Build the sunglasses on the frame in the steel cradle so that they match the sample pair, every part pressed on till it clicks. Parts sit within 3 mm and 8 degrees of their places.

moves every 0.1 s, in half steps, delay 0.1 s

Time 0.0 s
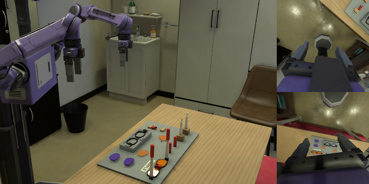C522 R428605556500600500513500599094e362582513 L477617649500600500487500401094e410556700

hold
B504500500
B514500500
B528500500
B542500500
B554500500
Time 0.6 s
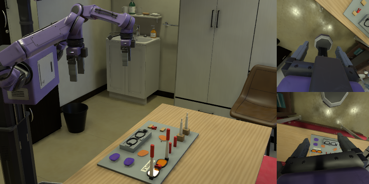C522 R433605555501600500513500599094e367582512 L483616649501600500487500401094e415556699

B562500500
B566500500
B566500500
B563500500
B556500500
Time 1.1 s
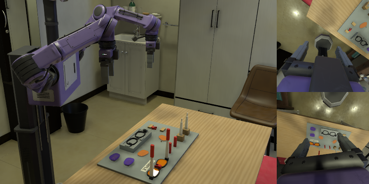C522 R466605550500600500513500599094e397582508 L516617644500600500487500401094e445556695

B546500500
B533500500
B519500500
hold
hold
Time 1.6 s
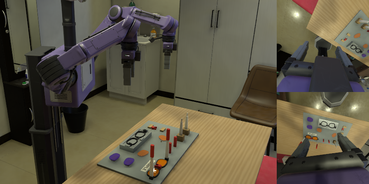C522 R485606548500600500513500599094e418582506 L535617642499600500487500401094e466556693

hold
hold
hold
hold
hold
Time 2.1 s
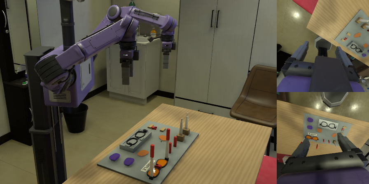C522 R484605548500600500513500599094e418582506 L533617642500600500487500401094e466556693

hold
R500512498500494500460
R507530495500488500460
R519562488500474500465
R526588481500464500500
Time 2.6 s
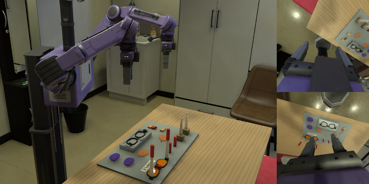C522 R484608548500600500510500600044e418583505 L533616642500600500487500401094e466556693

R529614476500452500500
R533626474500448500500
R535634474500444500500
R535634474500444498500e508564485
R537636473500442498500
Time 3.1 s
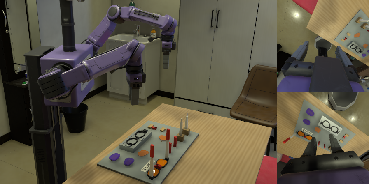C522 R490631543499600500477500597044e420593501 L533616642500600500487500401094e466556692

R535636474500442498500
R535636474500442498500
R535634474500444498500
R533630474500448498500
R531622476500454500500
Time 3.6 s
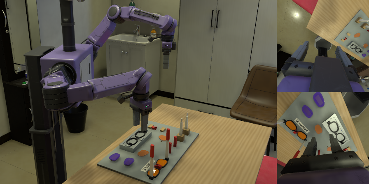C522 R498658538500600500441500581044e423603500 L533617642500600500487500401094e466556693

R522596483500466500500
R513564490500480498500e510522501
R506536497
R500520500
R500510500
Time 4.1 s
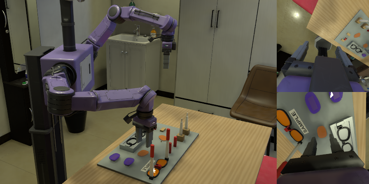C522 R501674535500600500427500569044e425608500 L533617642500600500487500401094e466556693

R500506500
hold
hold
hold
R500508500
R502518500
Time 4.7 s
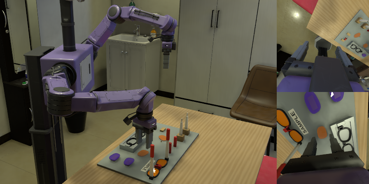C522 R501675535500600500427500569044e425609500 L533617642500600500487500401094e466556692

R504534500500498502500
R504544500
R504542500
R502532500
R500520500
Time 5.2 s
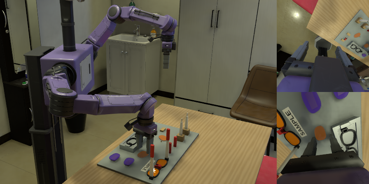C522 R502682535499600500427499568044e427610500 L533617642500600500487500401094e466556692

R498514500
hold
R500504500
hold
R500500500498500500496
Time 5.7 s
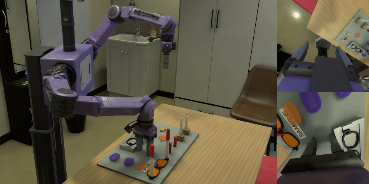C522 R502684535500600500427499568044e428610501 L533617642500600500487500401094e466556692

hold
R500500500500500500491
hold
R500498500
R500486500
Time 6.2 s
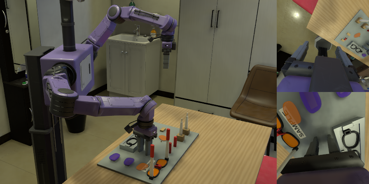C522 R502684535500600500427500568031e428610501 L533617642500600500487500401094e466556692

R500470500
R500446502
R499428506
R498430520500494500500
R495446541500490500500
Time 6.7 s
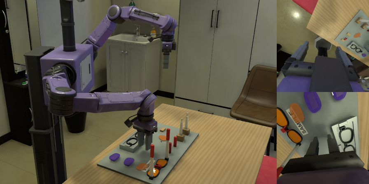C522 R502676535500600500427500568031e427609500 L533617642500600500487500401094e466556692

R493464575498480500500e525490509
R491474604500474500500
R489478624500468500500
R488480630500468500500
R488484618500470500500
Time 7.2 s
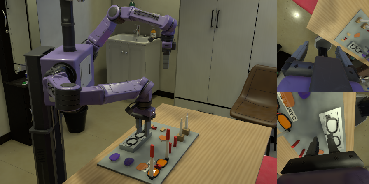C522 R500669552500600500417500556031e432606502 L533617642500600500487500401094e466556692

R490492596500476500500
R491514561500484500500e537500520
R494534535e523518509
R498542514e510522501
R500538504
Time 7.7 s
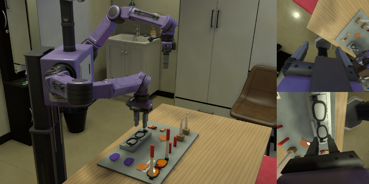C522 R498670568500600499410500545031e441603507 L533616642500600500487500401094e466556692

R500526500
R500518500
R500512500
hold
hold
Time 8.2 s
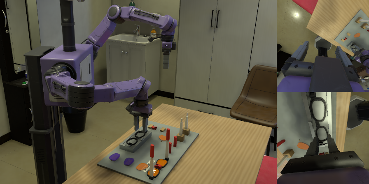C522 R498675568500600499410500544031e442606508 L533617642500600500487500401094e466556692

R500502500
hold
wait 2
R500490496500500500510
R499480488
R498476464500504500500
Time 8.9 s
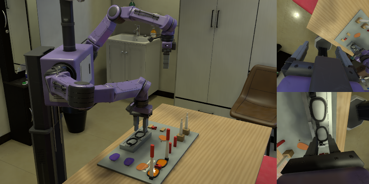C522 R498675568500600499410500544041e442606508 L533617642500600500487500401094e466556692

R496480436500510500500
R496488404502516500500
R495494378502518500500
R495496364500520500500
R495498358500520500500e422522473
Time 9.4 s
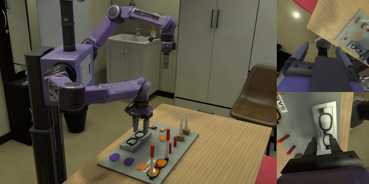C522 R498672555500600500414500550041e433606503 L533617642500600500487500401094e466556692

R495498358500522500500e429526478
R495498358500522500500
R493498358500522502500
R493498360498520502500
R493502378498518500500
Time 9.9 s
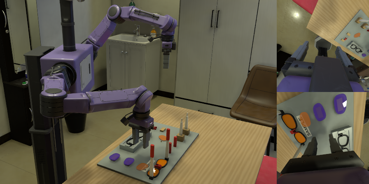C522 R497671527500600501422500562041e418610498 L533617642500600500487500401094e466556693

R496508400498514500500
R496514434
R500518464500506500500
R500518486
R502516496
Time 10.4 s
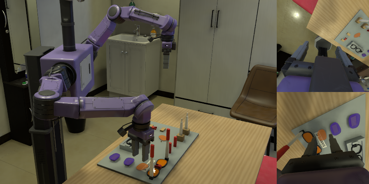C522 R497673508500600501428499569041e414611498 L533617642500600500487500401094e466556693

R500510500
hold
hold
hold
R500508500
R502518500498498500500
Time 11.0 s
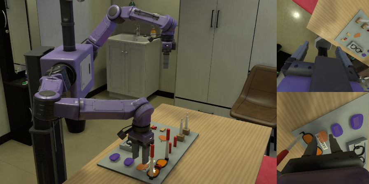C522 R497675507500600501428499570041e414611498 L533617642500600500487500401094e466556692

R502534500
R502544500
R502542500
R500532500
R500520500
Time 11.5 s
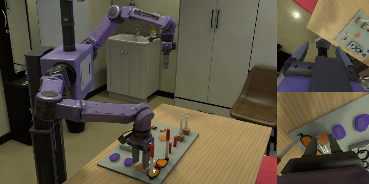C522 R497681507499600500428500569041e415612498 L533617642500600500487500401094e466556692

R498512500
hold
R500504500
hold
R500500500500500498490
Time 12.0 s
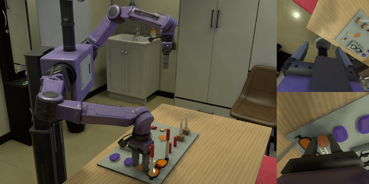C522 R497684507500600500428500569041e415612498 L533617642500600500487500401094e466556692

R500500500
hold
R500500500500500500500
R500498500500500500496
R500484500
R500470500
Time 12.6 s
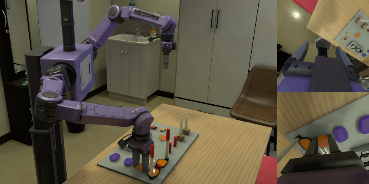C522 R497684507500600500428500569035e415612498 L533617642500600500487500401094e466556692

R500454504
R500448514500498500500
R499456542500494502500
R499470575500488502500
R499480607500484502500
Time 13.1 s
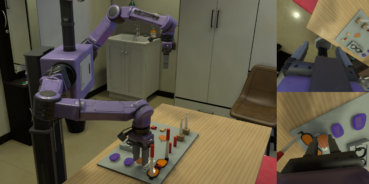C522 R497676509501600500427500569035e414611498 L533617642500600500487500401094e466556692

R500484631500480500500
R499484643500478500500e545490509
R500486649500476500500e552490510
R498486649500476500500
R500486649502476500500
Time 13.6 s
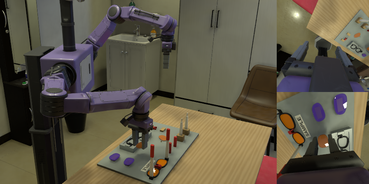C522 R497673533500600499419501558035e421609499 L533617642500600500487500401094e466556692

R499486641502478500500
R499488627502480500500
R499498595502486500500
R498508563502490500500
R500518530
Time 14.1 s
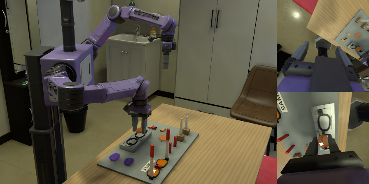C522 R497670560500600499411501546035e435605504 L533617642500600500487500401094e466556692

R499522512500498500500e510512503
R500522504
R500518500
R500512500
R500508500
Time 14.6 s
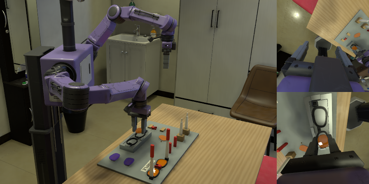C522 R496674564500600500410500544035e438606505 L533616642500600500487500401094e466556692

hold
hold
hold
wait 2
R500504500500500502500
R502510498500500504500
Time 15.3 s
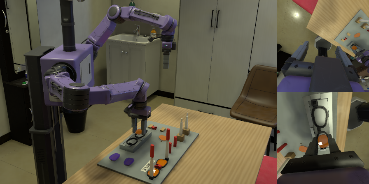C522 R497675564500600500410500544035e438606505 L533617642500600500487500401094e466556693

R502512498
R502512500
R500508500
R500506500500500500510
R500502500500500500507
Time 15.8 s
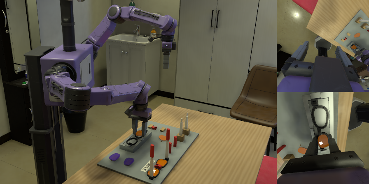C522 R497677564498600500410499544036e439607506 L533617642500600500487500401094e466556692

hold
hold
hold
R500492500
R500484502
R503484510500500498500
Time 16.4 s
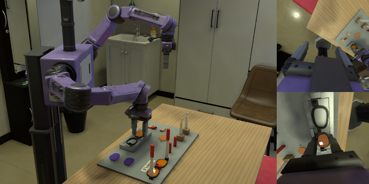C522 R497677564498600500410499544042e439607506 L533617642500600500487500401094e466556692

R506492517500500498472
R506502515
R505506509500500498500
R502506504
R500506502
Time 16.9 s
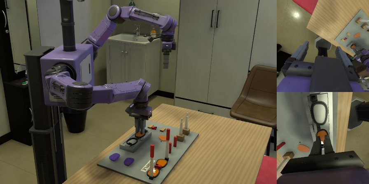C522 R498676566500600500410500544014e441606507 L533617642500600500487500401094e466556692

R500506500
R500510500
R500514500
R500516500
R500520500
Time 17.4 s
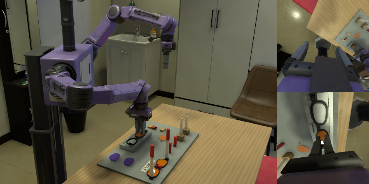C522 R498677566500600500410500544014e441606507 L533616642500600500487500401094e466556692

R500524500
R500526500
R500528500
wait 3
R500516500
R500506500
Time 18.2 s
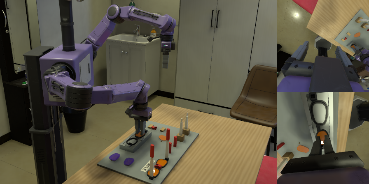C522 R498678566501600500410501544014e441606507 L532616642500600500487500401094e466556692

R500494500e493504495
R502482500500498500538
R508466501500492500500
R518454500500480500500
R538462501500460500500
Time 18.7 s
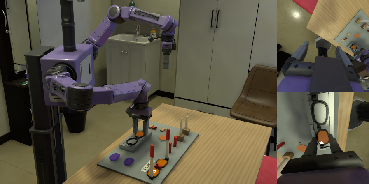C522 R498676566500600500410500543052e441607507 L533617642500600500487500401094e466556693

R559478501500442500500
R577492501500426500500
R583498500500418500500e550516532
R587500501500414500500e551522534
R585498502502416500500
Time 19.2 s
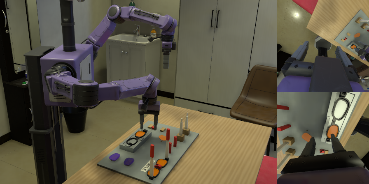C522 R509671566499600500400499506052e447605511 L533617642500600500487500401094e466556692

R577504501500424498500
R565508502500436498500
R544516501500454498500
R526518501
R512520499
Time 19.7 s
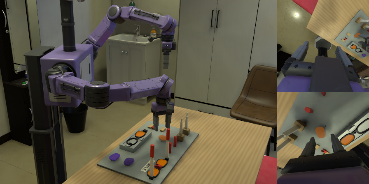C522 R524672566499600500409499458052e456609518 L533617642500600500487500401094e466556692

R504516500500496498500
hold
hold
hold
hold
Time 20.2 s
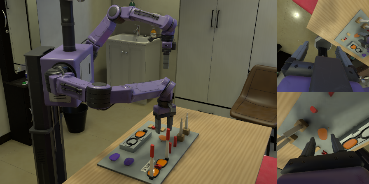C522 R525675566500600500412500453052e457611518 L533617642500600500487500401094e466556692

R498510500
R498520502
R498536502e502522500
R500544502500498500500
R500540502
R500530500
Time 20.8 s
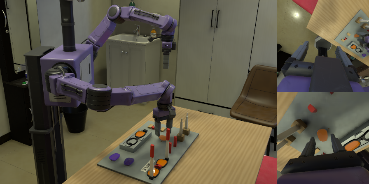C522 R525679567500600500412500453052e457613519 L533617642500600500487500401094e466556692

R500520500
R500514500
hold
R500504500500500500488
hold
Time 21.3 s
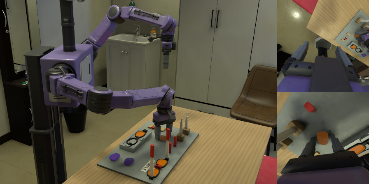C522 R525684567500600500412500452052e457615519 L533616642500600500487500401094e466556692

hold
hold
R498500500500500500491
hold
R500496500
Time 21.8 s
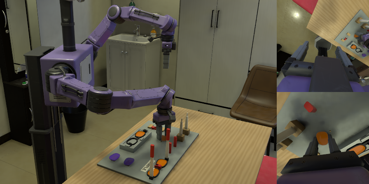C522 R525684567500600500412500452035e457615519 L533617642500600500487500401094e466556692

R500484500500502500500
R496468498500504500500
R477450491500518500500
R455440481500536500500e462468466
R428442469500562502500e440468451 Le500500500
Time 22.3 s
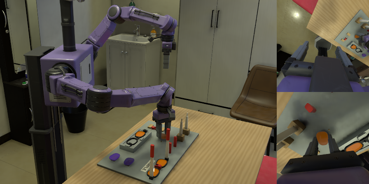C522 R524680566500600500411500455035e457613518 L533617642500600500487500401094e466556692

R406454459500580502500e422474441
R393464453500592502500
R387470449500596502500
R387474451500598502500
R389478453500594502500
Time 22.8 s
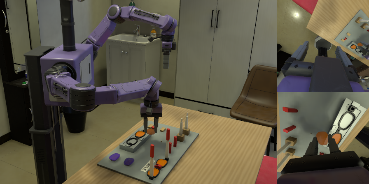C522 R507671558501600500400501504035e441607507 L533617642500600500487500401094e466556693

R407498461500580502500
R426518469500564502500
R453532482500540502500
R477534491500522502500
R492528497
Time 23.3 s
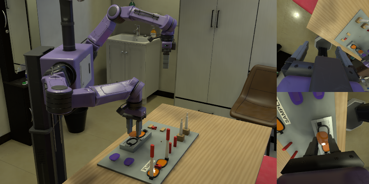C522 R490671551500600500415500553035e424607500 L533616642500600500487500401094e466556693

R498520498
R500514500
R500508500e498510498
hold
hold
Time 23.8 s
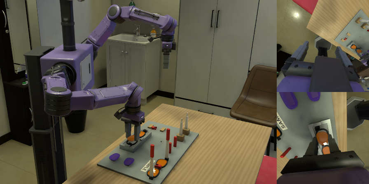C522 R489675550500600500417500556035e423609499 L533617642500600500487500401094e466556693

hold
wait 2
R500506500
R500510500
R500514500
R500512502
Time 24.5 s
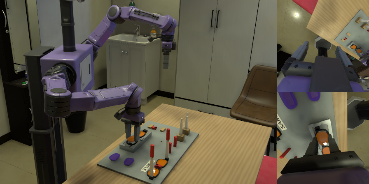C522 R489676550500600500417500556035e423610499 L533617642500600500487500401094e466556692

R500510500
R500506500500500502510
R500504500500502502507
hold
hold
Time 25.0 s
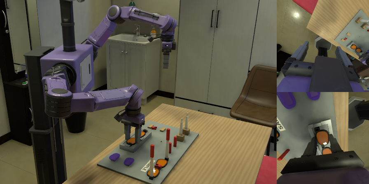C522 R489678550499600500417499556042e424610499 L533617642500600500487500401094e466556692

R498498500500500500500
R498492500
R498484500
R498484496500500498500
R497490494500500498472
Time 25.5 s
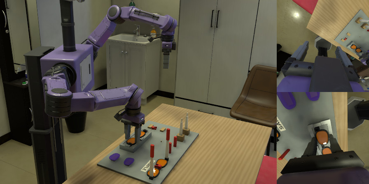C522 R489676550499600500418499557042e424610499 L533617642500600500487500401094e466556692

R497500494
R498506496
hold
R500506500
R500506500
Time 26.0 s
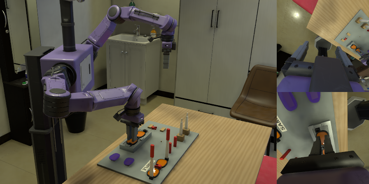C522 R488676549500600500418500557014e422610499 L533617642500600500487500401094e466556692

R500510500
R500514500
R500516500
R500520500
R500524500
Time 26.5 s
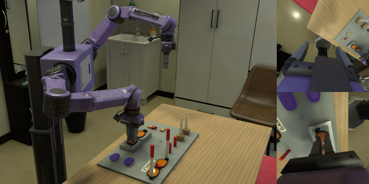C522 R488677549500600500418500557014e422610499 L533616642500600500487500401094e466556692

R500526500
R500528500
hold
hold
R500526500
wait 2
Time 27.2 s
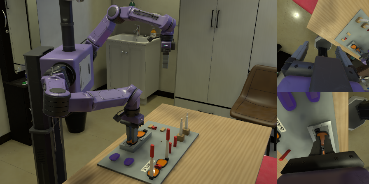C522 R488678550501600500418501557014e423610499 L532616642500600500487500401094e466556692

R500516500
R500506500
R500492500
R500478502500500500510
R507464511500508500500
R515456524500520500500
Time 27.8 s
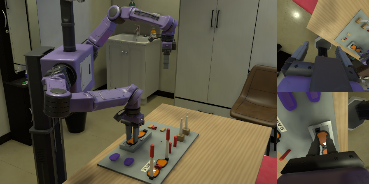C522 R489676550500600500418500557024e422610499 L533617642500600500487500401094e466556692

R534464546500542500500
R550478566500562500500e580474529
R565492585500578500500e602474542
R572496596500586500500
R575498602500590500500
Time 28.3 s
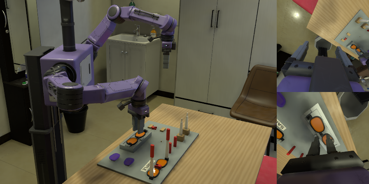C522 R497671560500600500442500581024e433605503 L533616642500600500487500401094e466556692

R575496602500592498500
R575496602500594498500e601468584
R575498600500592498500e589472586
R567502589502582498500e576480581
R555508574502568498500e561486573
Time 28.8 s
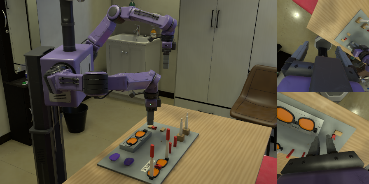C522 R511670580499600499501501600024e454598518 L533617642500600500487500401094e466556692

R538514550502546498500e540496549
R522520528502526500500
R509520511502512500500
R502516504
R500510500
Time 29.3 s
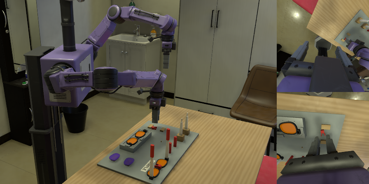C522 R517673589500600500527500596024e463597528 L533616642500600500487500401094e466556692

hold
hold
R500502500
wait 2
R500508500
R500518500
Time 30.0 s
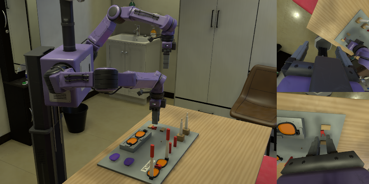C522 R518674589500600500528500596024e463598528 L533617642500600500487500401094e466556692

R498534500
R498544500498500500500
R498540502
R500530502
R500520500e502516498
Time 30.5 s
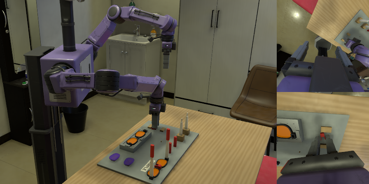C522 R517681589500600500528501596024e464600529 L533617642500600500487500401094e466556692

R500514500
hold
R500504500500500498490
hold
hold
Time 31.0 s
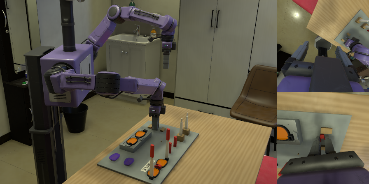C522 R517683589500600499528501596018e465602529 L533617642500600500487500401094e466556692

hold
R500498500500500500495
R500486500
R498470498500494500500
R491452491500474500500
R484444482500448500500e477488473
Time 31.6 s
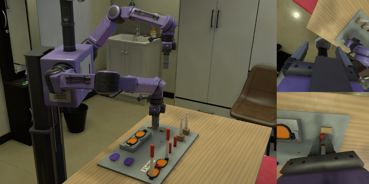C522 R517681589501600499526501596018e464601529 L533617642500600500487500401094e466556692

R477452473500424502500e469498461
R474466465500410502500e469510459
R471480463500406502500e467516458
R471488463500404500500e467520460
R470490465500402500500e465520460
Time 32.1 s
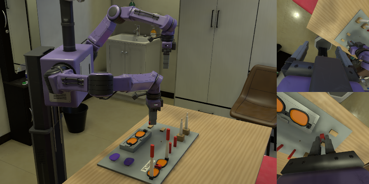C522 R513673583500600500474500597018e459601522 L533617642500600500487500401094e466556692

R470492465500402500500e465522462
R470492465500402500500e466518466
R469492463498402500500e466520468
R471492463498402500500e464518468
R472492465500402500500e462520468
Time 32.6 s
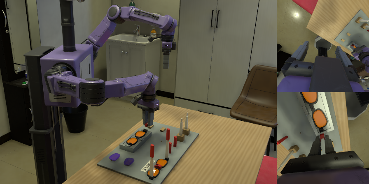C522 R507671576501600500419500559018e452605514 L533617642500600500487500401094e466556692

R472492465500402500500e460518469
R470492465500402500500e460520471
R469492463500402500500
R470494465498404500500
R470494465498404500500
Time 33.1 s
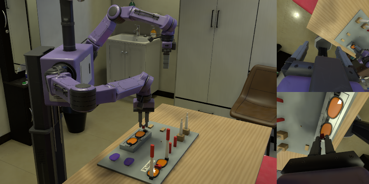C522 R501669569501600501400501495018e444608508 L533616642500600500487500401094e466556693

R470492465500402500500
R469492463500402502500e457518477
R470494465500402502500
R472500467500408500500
R476508471500418500500
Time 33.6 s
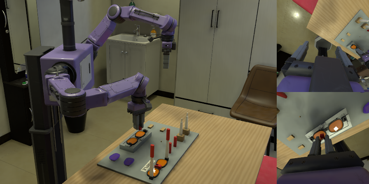C522 R495668562500600501424500434018e435611504 L533616642500600500487500401094e466556693

R483516478500442500500
R490522487498466500500
R495520495
R498518500
R500512500
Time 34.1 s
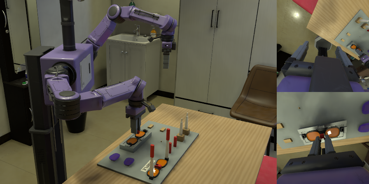C522 R492671558500600500449500414018e431613502 L533617642500600500487500401094e466556693

R500508500
R500504500
hold
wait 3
R500506500502498500500
R500514500
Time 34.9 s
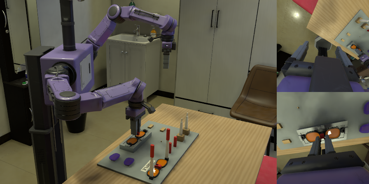C522 R492673558500600500449500414018e431614502 L533617642500600500487500401094e466556693

R500516500
R500516500
R500512502500500498500
R498510500
R498508500
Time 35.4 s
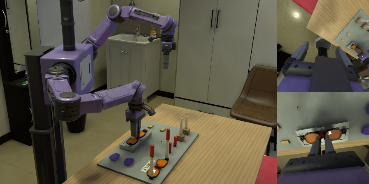C522 R492675558500600501450501413018e430614501 L533617642500600500487500401094e466556693

R498504500500500500510
R500502500500500500507
hold
hold
R500498502
R500486500
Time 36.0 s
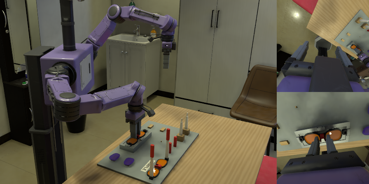C522 R492676558501600501450501413025e430615501 L533617642500600500487500401094e466556693

R502474500
R509474495
R517484490500500502482
R517496490
R511504493
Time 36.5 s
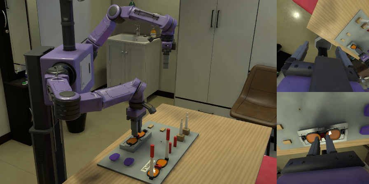C522 R494673557500600501450501413007e431613502 L533616642500600500487500401094e466556693

R506510497
R500514500
R500516500
R500518500
R500520500e500512500
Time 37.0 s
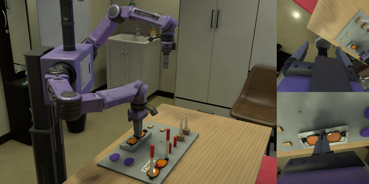C522 R495675557500600501450501413004e431614502 L533616642500600500487500401094e466555693

R500524500e500514500
R500526500
R500528500
hold
R500528500500500502500
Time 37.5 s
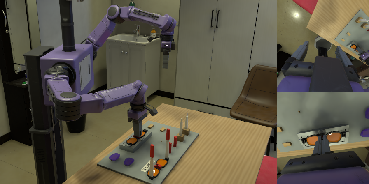C522 R495675557501600500450501413004e431615502 L533616642500600500487500401094e466556692

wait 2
R500516500
R500506500
R500494500
R502480502500500502520
R517464506500500500500
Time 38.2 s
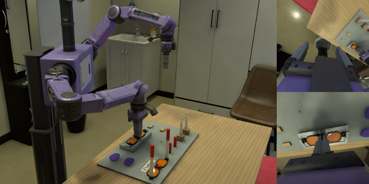C522 R495675557500600500450500413004e432615502 L533617642500600500487500401094e466556692

R536454514
R565452524
R593456533e582484542
R614458539e595488555
R624460541e599486567
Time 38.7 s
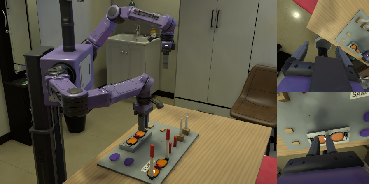C522 R503667560500600500450500413024e439611506 L533616642500600500487500401094e466556692

R626458543e598488575
R626458543
R626456545
R626458543
R624458543
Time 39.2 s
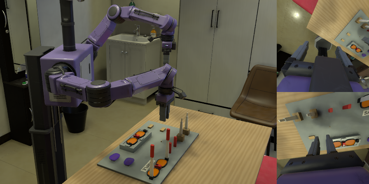C522 R528659568499600500450500413024e459608521 L533616642500600500487500401094e466556692

R620460540e574488624
R603470536e559496620
R582484528
R553500518
R529512509
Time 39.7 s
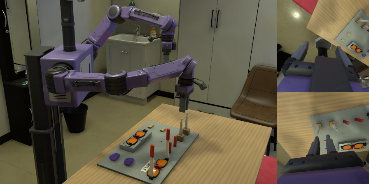C522 R550652576499600500450500413024e473606545 L533617642500600500487500401094e466556692

R512516503
R504516500500502498500
hold
R500506500
hold
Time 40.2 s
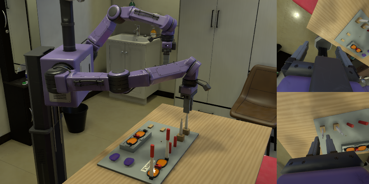C522 R554654577500600500450500414024e475607550 L533616642500600500487500401094e466556692

hold
hold
R500514500
R500530500
R500556502
R500574502
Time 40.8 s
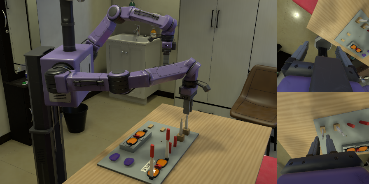C522 R554656577500600500450500414024e475608549 L533617642500600500487500401094e466556692

R500584502
R500580500e500542496 Le500500500
R498566500
R498550500
R500532500
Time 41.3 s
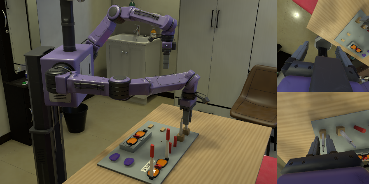C522 R554671577500600500449500414024e475615549 L533617642500600500487500401094e466556692

R500520500
hold
R500504500
hold
R500500500500500500476
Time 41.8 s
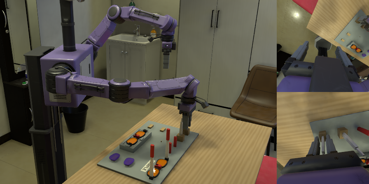C522 R554675577500600500449500414024e475617549 L533617642500600500487500401094e466556692

hold
hold
hold
R500498500
R500488500
R498472500
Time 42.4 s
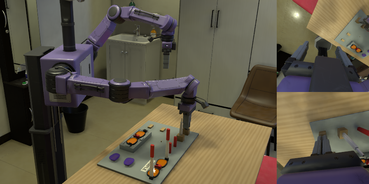C522 R554675577500600500449500414007e475617549 L533617642500600500487500401094e466556692

R498452500
R494438499
R477444497
R457460495
R423476493e461492410
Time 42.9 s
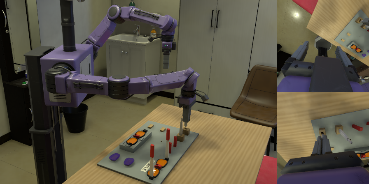C522 R552666577500600500449500414007e475612547 L533617642500600500487500401094e466556692

R394484489
R372486487
R361488485
R359488487e424486405
R359490487e421492413
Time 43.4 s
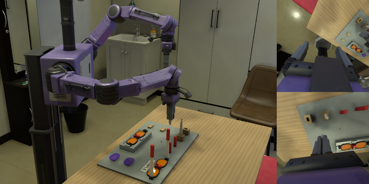C522 R531663575501600500450501414007e464610527 L533617642500600500487500401094e467555693

R366490488
R376492487
R402500490
R431512494
R464518498
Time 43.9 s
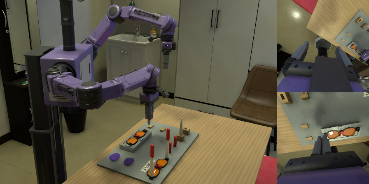C522 R507661572501600500449500414007e450608512 L533616642500600500487500401094e466556693

R484522500
R496520500
R498518500
R500512500
hold
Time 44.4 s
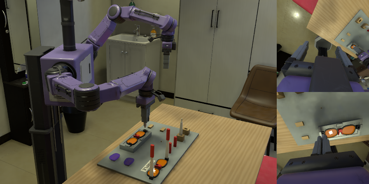C522 R504665572500600500449500414007e447609510 L533617642500600500487500401094e466556693

R500504500
hold
hold
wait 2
R500506500
R502512498
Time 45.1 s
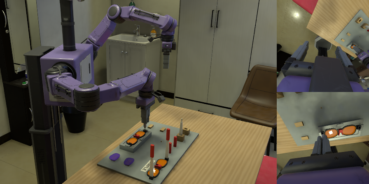C522 R504666572500600500450500414007e447609510 L533617642500600500487500401094e466556693

R502514498
R502512500500498500500
R500512500e502514502
R498514500
R498520500
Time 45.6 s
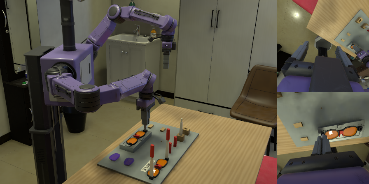C522 R504668572500600500450500413007e447610510 L533617642500600500487500401094e466556693

R500524500
R500524500
R500528500
hold
hold
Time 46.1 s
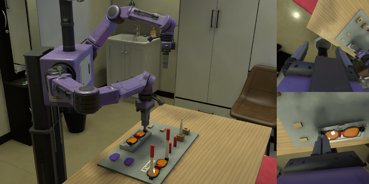C522 R504670572501600500450500413007e447612510 L533616642500600500487500401094e466556692

hold
hold
hold
R500518498
R500510498
R500504498
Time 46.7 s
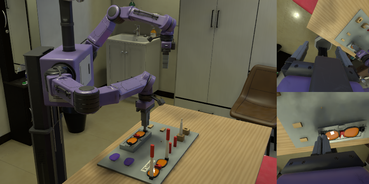C522 R504670572501600500450500413007e447612510 L533616642500600500487500401094e466556692

R500500498500500502511
hold
R500494500
R500482502
R500468502
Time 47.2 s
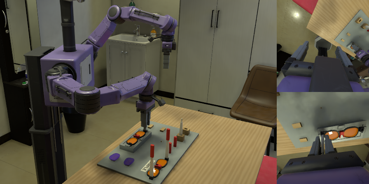C522 R504670572499600500450500413018e447612510 L533616642500600500487500401094e466556692

R500438502
R500412500500500500508e498462502
R500394500e498456504
R500396500e498458504
R504420498
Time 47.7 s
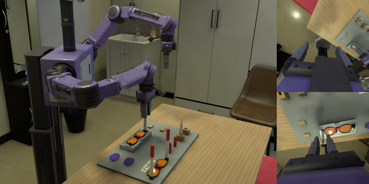C522 R504656572500600500450500413026e447606511 L533617642500600500487500401094e466556692

R509450493
R528488478
R548516464
R570538447
R587550435
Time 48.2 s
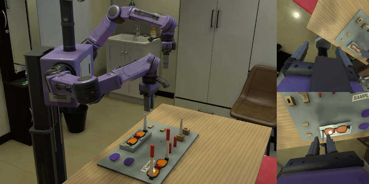C522 R509649568500600500450500413026e447602512 L533616642500600500487500401094e466556692

R598558428e528538517
R602560425e531542520
R600558425e538542528
R592556430
R574548443
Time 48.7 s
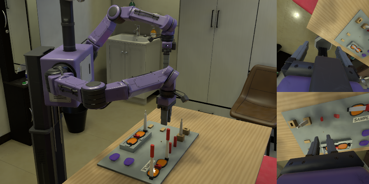C522 R528660555499600500450500413026e453609515 L533617642500600500487500401094e466556693

R553542459
R531534476
R515528488
R505522495
R502516500
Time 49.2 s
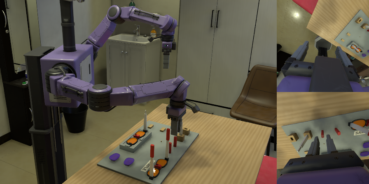C522 R537667548499600500450500413026e458613520 L533617642500600500487500401094e466556692

hold
R500506502
hold
hold
hold
R500508500
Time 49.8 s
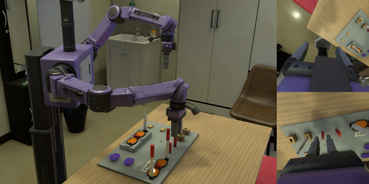C522 R537669548500600500450500413026e458614520 L533617642500600500487500401094e466556692

R500518500500502500500
R500534502
R500544502
R500542502
R498532500500500498500
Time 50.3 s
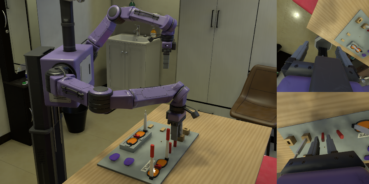C522 R537674548499600500450500414026e458615520 L533617642500600500487500401094e466556692

R500520500e498514498
R498512500e498514498
hold
hold
hold
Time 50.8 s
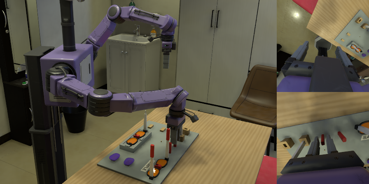C522 R537678548500600500450500414026e458618520 L533616642500600500487500401094e466556692

R500502500500500500488
hold
hold
hold
R500500500500500500486
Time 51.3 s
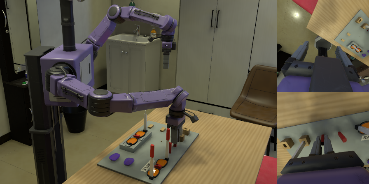C522 R537678548500600500450500414014e458618520 L533617642500600500487500401094e466556693

hold
R500496500
R500486500
R498470502
R487448510
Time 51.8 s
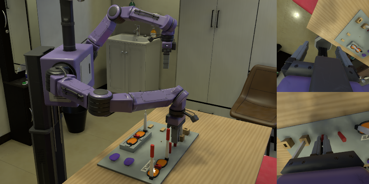C522 R537677548500600500450500414009e458618520 L533617642500600500487500401094e466556693

R472430520
R450416536
R432408551
R417406561e471456475
R411404563e469456478
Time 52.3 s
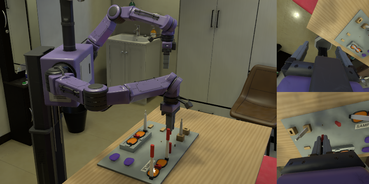C522 R529663554501600500450501414009e455611516 L533617642500600500487500401094e466556692

R409404565e472454483
R411404563e474452487
R413410563
R420416558
R433440548
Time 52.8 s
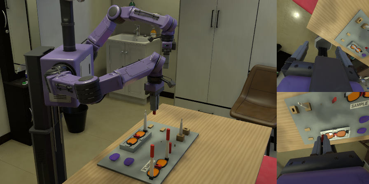C522 R512644566501600500450500414009e449602512 L533616642500600500487500401094e466556692

R452466534
R470492522
R485508510
R495514505
R498516502
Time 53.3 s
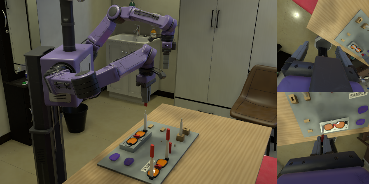C522 R504639572500600500450500414009e446597512 L533617642500600500487500401094e466556692

R500512502
R500508500
hold
hold
hold
hold
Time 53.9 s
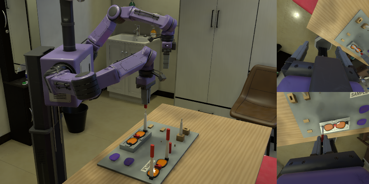C522 R504641572500600500450500414009e446598512 L533617642500600500487500401094e466556692

hold
R500508502
R498516502
R498520500
R498518500
R500516500
R500516500
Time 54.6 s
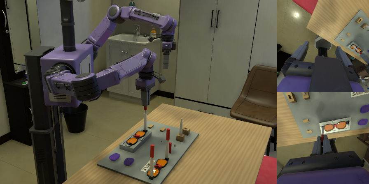C522 R504644572500600500450500414009e446599511 L533617642500600500487500401094e466556692

R500520500
R500522500
R500526500
R500530500e502520498
R500530500
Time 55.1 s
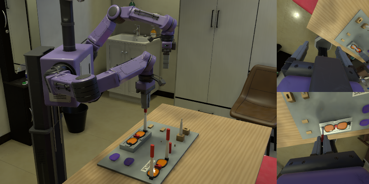C522 R504647572501600500449500414009e446601511 L533616642500600500487500401094e466556692

R500534500
hold
R500526498
hold
hold
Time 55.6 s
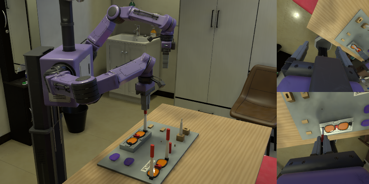C522 R504649573501600500450501414009e447602511 L533616642500600500487500401094e466556692

R500518496
R500510498
R500506498
R500500498500500502510
hold
hold
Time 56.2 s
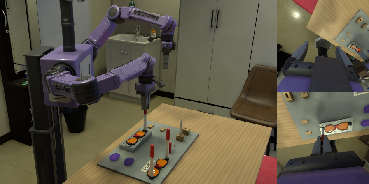C522 R504649572501600500450500414009e447602511 L533617642500600500487500401094e466556692

R500498500
R500496500
R500486500
R500472500498500500505
R504450500
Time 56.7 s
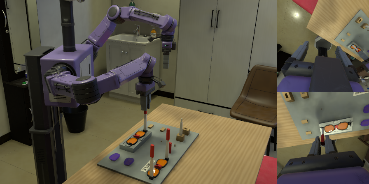C522 R504649572500600500449500414019e446602511 L533616642500600500487500401094e466556692

R508434499
R524438495500500500500e510474513
R543458491e520488518
R570490481e533504524
R596518476e546518533
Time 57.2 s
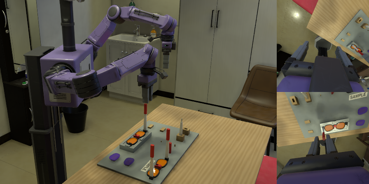C522 R506638571500600499450500414024e448597513 L533616642500600500487500401094e466556692

R613538470e553526540
R621544469e558530547
R625548469e561534555
R621548469e564536563
R609548473
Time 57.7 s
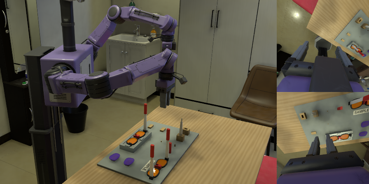C522 R528643566499600500450499414024e458601521 L533617642500600500487500401094e466556692

R590546477
R561540485500500498500
R533532492
R514524496
R504518498
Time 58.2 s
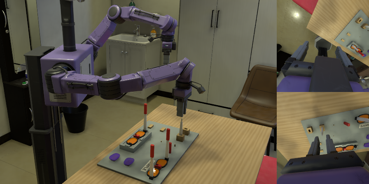C522 R544652562499600500450499414024e467606532 L533617642500600500487500401094e466556692

hold
hold
hold
hold
hold
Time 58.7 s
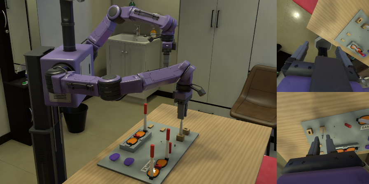C522 R545654562500600500450500414024e467607532 L533617642500600500487500401094e466556692

R500514500
R500532500
R500558502
R500574502
R500582502e500542496
R500580500e498544498
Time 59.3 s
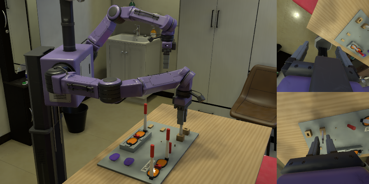C522 R545663562500600500450500414024e467610531 L533617642500600500487500401094e466556692

R500566500
R500550500
R500534500
R500520500
R500510500
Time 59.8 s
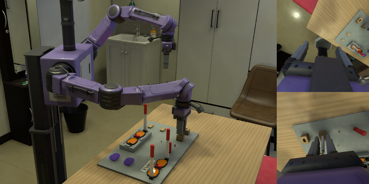C522 R545674562500600500450500414024e467617532 L533617642500600500487500401094e466556693

hold
hold
R498500500500500500476
hold
hold
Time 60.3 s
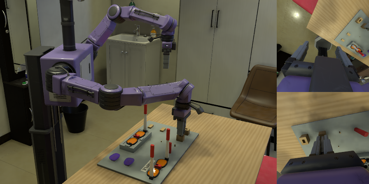C522 R545675562500600500450500414007e467617532 L533617642500600500487500401094e466556693

R500500500
R500498500
R500486500
R500472500
R500452500
R494440499
R477444495
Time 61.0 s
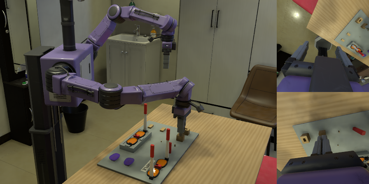C522 R545672562500600500450500414007e467615531 L533617642500600500487500401094e466556693

R456460485e471486457
R424476473
R399486464
R378488456
R368490456e398498410
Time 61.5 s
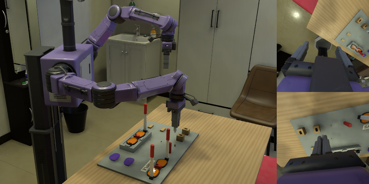C522 R536664559501600499450500414007e460612522 L533617642500600500487500401094e466556693

R364490456
R364490456
R365490454
R365490454
R370492455
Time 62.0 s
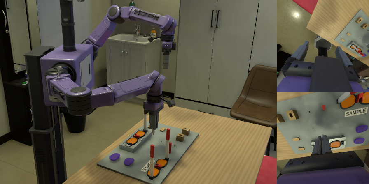C522 R510662550501600500450500414007e438611505 L533617642500600500487500401094e466556692

R380494460
R406502469
R435512480
R464520488
R483522494
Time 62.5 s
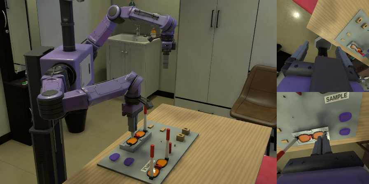C522 R488661542501600500450500414007e417611498 L533616642500600500487500401094e466556692

R494520499
R498516500
R500512500
R500508500
hold
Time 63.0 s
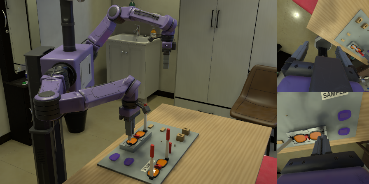C522 R486665541500600500450500414007e415612498 L533617642500600500487500401094e466556692

R500502500
hold
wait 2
R500506500
R502512500502498500500
R502514500
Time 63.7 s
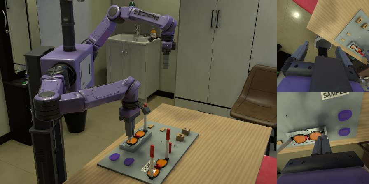C522 R486666541500600500450500414007e415612498 L533617642500600500487500401094e466556692

R502514500
R500514500500500500500
R498516500
R498520500
R500522500
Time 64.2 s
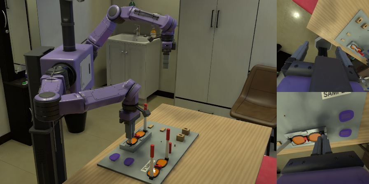C522 R486669541500600500450500413007e414613498 L533616642500600500487500401094e466556692

R500522500
R500528500
hold
hold
hold
hold
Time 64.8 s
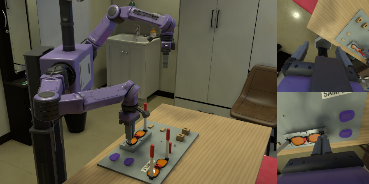C522 R486670541501600500450500413007e414613498 L533616642500600500487500401094e466556692

R502518500
R502510500
R502506500
R500502500500500502511
R500500500500500500500
hold
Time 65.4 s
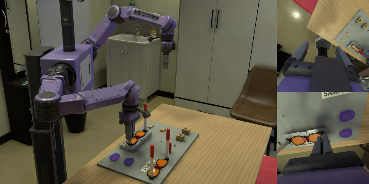C522 R486670541500600500450500413018e415613498 L533617642500600500487500401094e466556692

hold
R500494500
R500486500
R502472500
R500442500
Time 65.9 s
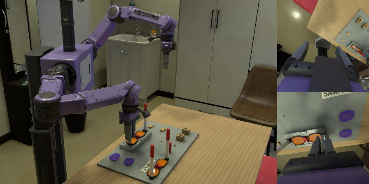C522 R486669541500600500450500413018e414613498 L533616642500600500487500401094e466556692

R500412500500500500508
R500390500
R500386500e514482502
R508404499e521486504
R520434498
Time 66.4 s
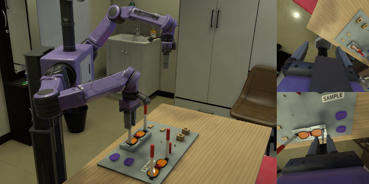C522 R486653541500600500450500413026e415610498 L533616642500600500487500401094e466556692

R542476495
R565510490
R589538487
R607554483
R619562481
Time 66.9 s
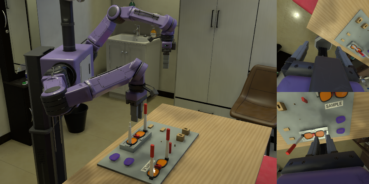C522 R495647540500600500450500413026e423608499 L533616642500600500487500401094e466556692

R623564481e586520532
R623564483e589522539
R619564483e588528544
R603560485500502498500e576526541
R581552488e557526537
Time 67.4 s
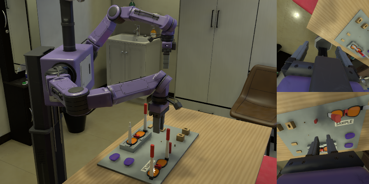C522 R518659537499600500450500413026e441611506 L533617642500600500487500401094e466556692

R549544492
R526534495
R510526497
R502518500
R500512500
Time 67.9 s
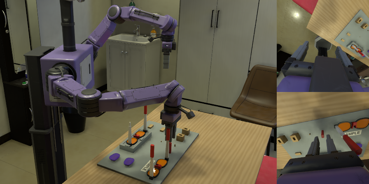C522 R529668535499600501450500414026e449615512 L533617642500600500487500401094e466556692

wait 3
R500500500
hold
hold
R500508500
R500518500
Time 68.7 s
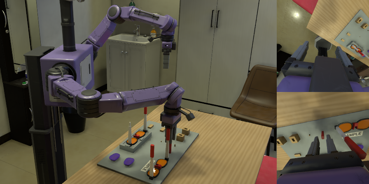C522 R529669535500600500450500414026e449616511 L533617642500600500487500401094e466556692

R500534500
R500544500500498498500
R500542500
R500530500
R498520500498500500500
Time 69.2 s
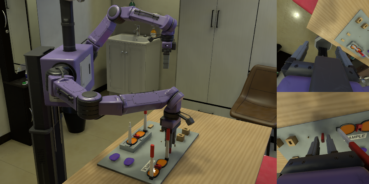C522 R529675535500600500450500413026e449618511 L533617642500600500487500401094e466556692

R498512500
R500508502
hold
hold
R500500500500500500488
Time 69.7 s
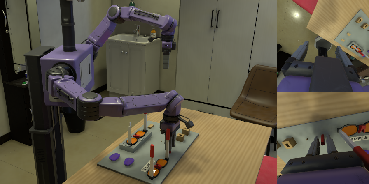C522 R529678535500600500450500413026e449619512 L533617642500600500487500401094e466556692

hold
hold
hold
R500500500500500500486
hold
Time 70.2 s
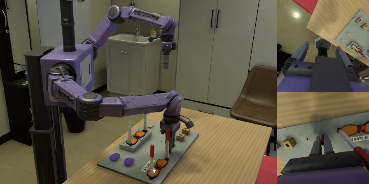C522 R529678535500600500450500413014e449619512 L533617642500600500487500401094e466556692

R500498500
R500486500
R498470500
R496442500
R490418501e491474493
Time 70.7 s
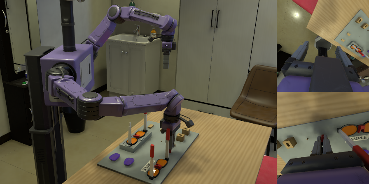C522 R529677535500600500450500413009e449618512 L533617642500600500487500401094e466556692

R470404504
R447406509
R419412512
R399420514
R387424518
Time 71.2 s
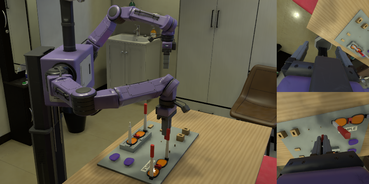C522 R523660536501600499450500413009e444612508 L533617642500600500487500401094e466556692

R383426518
R381428519e420486470
R383428518
R393434517
R405444514
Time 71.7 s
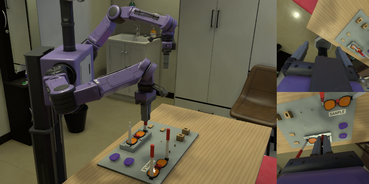C522 R500645539501600500450500413009e427607501 L533617642500600500487500401094e466556692

R429466511
R451488508
R474508505
R488516503
R498518500
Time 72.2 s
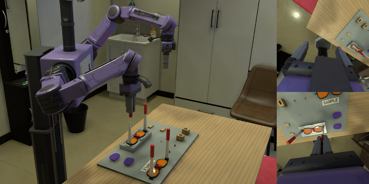C522 R486638541500600500450500413009e418606498 L533616642500600500487500401094e466556692

R500516500
R500512500
hold
R498504500
hold
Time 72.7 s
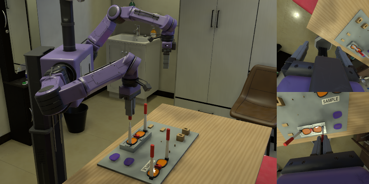C522 R486641541500600500450500413009e417607498 L533617642500600500487500401094e466556692

hold
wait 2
R500508502
R500516502
R498520500502500498500
R498518500
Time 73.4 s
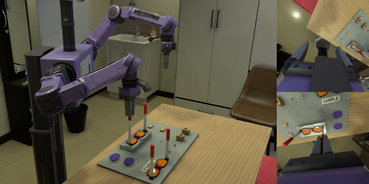C522 R486642541500600500450500413009e417607498 L533617642500600500487500401094e466556692

R498516500
R500516500500500500500
R500518500
R500522500
R500528500
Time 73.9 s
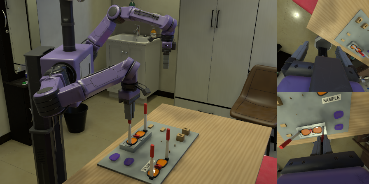C522 R486646541501600500450501413009e416608498 L533616642500600500487500401094e466556692

R500532500
R500530500
R500534500
hold
hold
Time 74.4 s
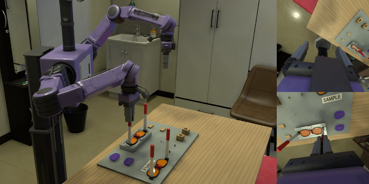C522 R486649541501600500450500413009e415609498 L533616642500600500487500401094e466556692

hold
hold
R502518498
R502510498
R502506498
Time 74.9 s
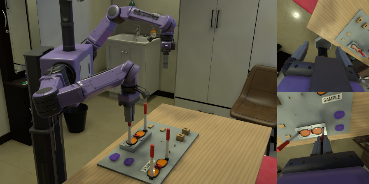C522 R486649542501600500450500413009e415609498 L533616642500600500487500401094e466556693

R502502500500500502510
R500500500
hold
hold
R498496500
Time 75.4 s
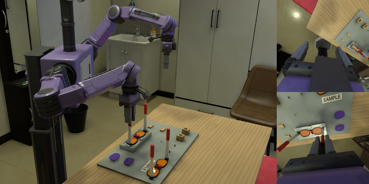C522 R486649541500600500450500413019e416609498 L533617642500600500487500401094e466556692

R500486500
R500470500500500500521
R496442500
R488420501
R466418506
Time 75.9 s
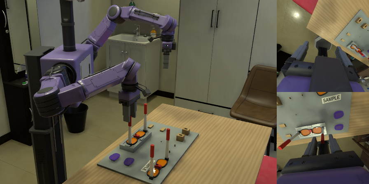C522 R486645541500600500450500413040e416608498 L533617642500600500487500401094e466556692

R447430509
R439454510
R444474507
R464488504
R482496502
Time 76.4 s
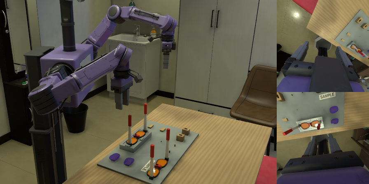C522 R477632543501600500450500413040e412606498 L533616642500600500487500401094e466556692

hold
hold
hold
hold
hold
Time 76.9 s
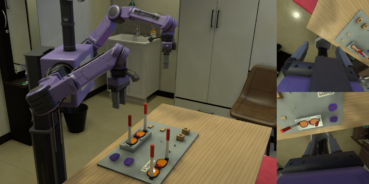C522 R475632543500600500450500413040e410606498 L533617642500600500487500401094e466556692

hold
hold
hold
hold
hold
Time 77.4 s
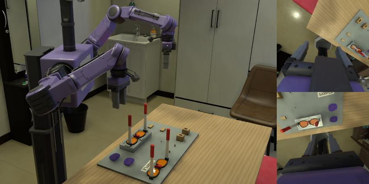C522 R475632543500600500450500413040e410606498 L533617642500600500487500401094e466556692

done
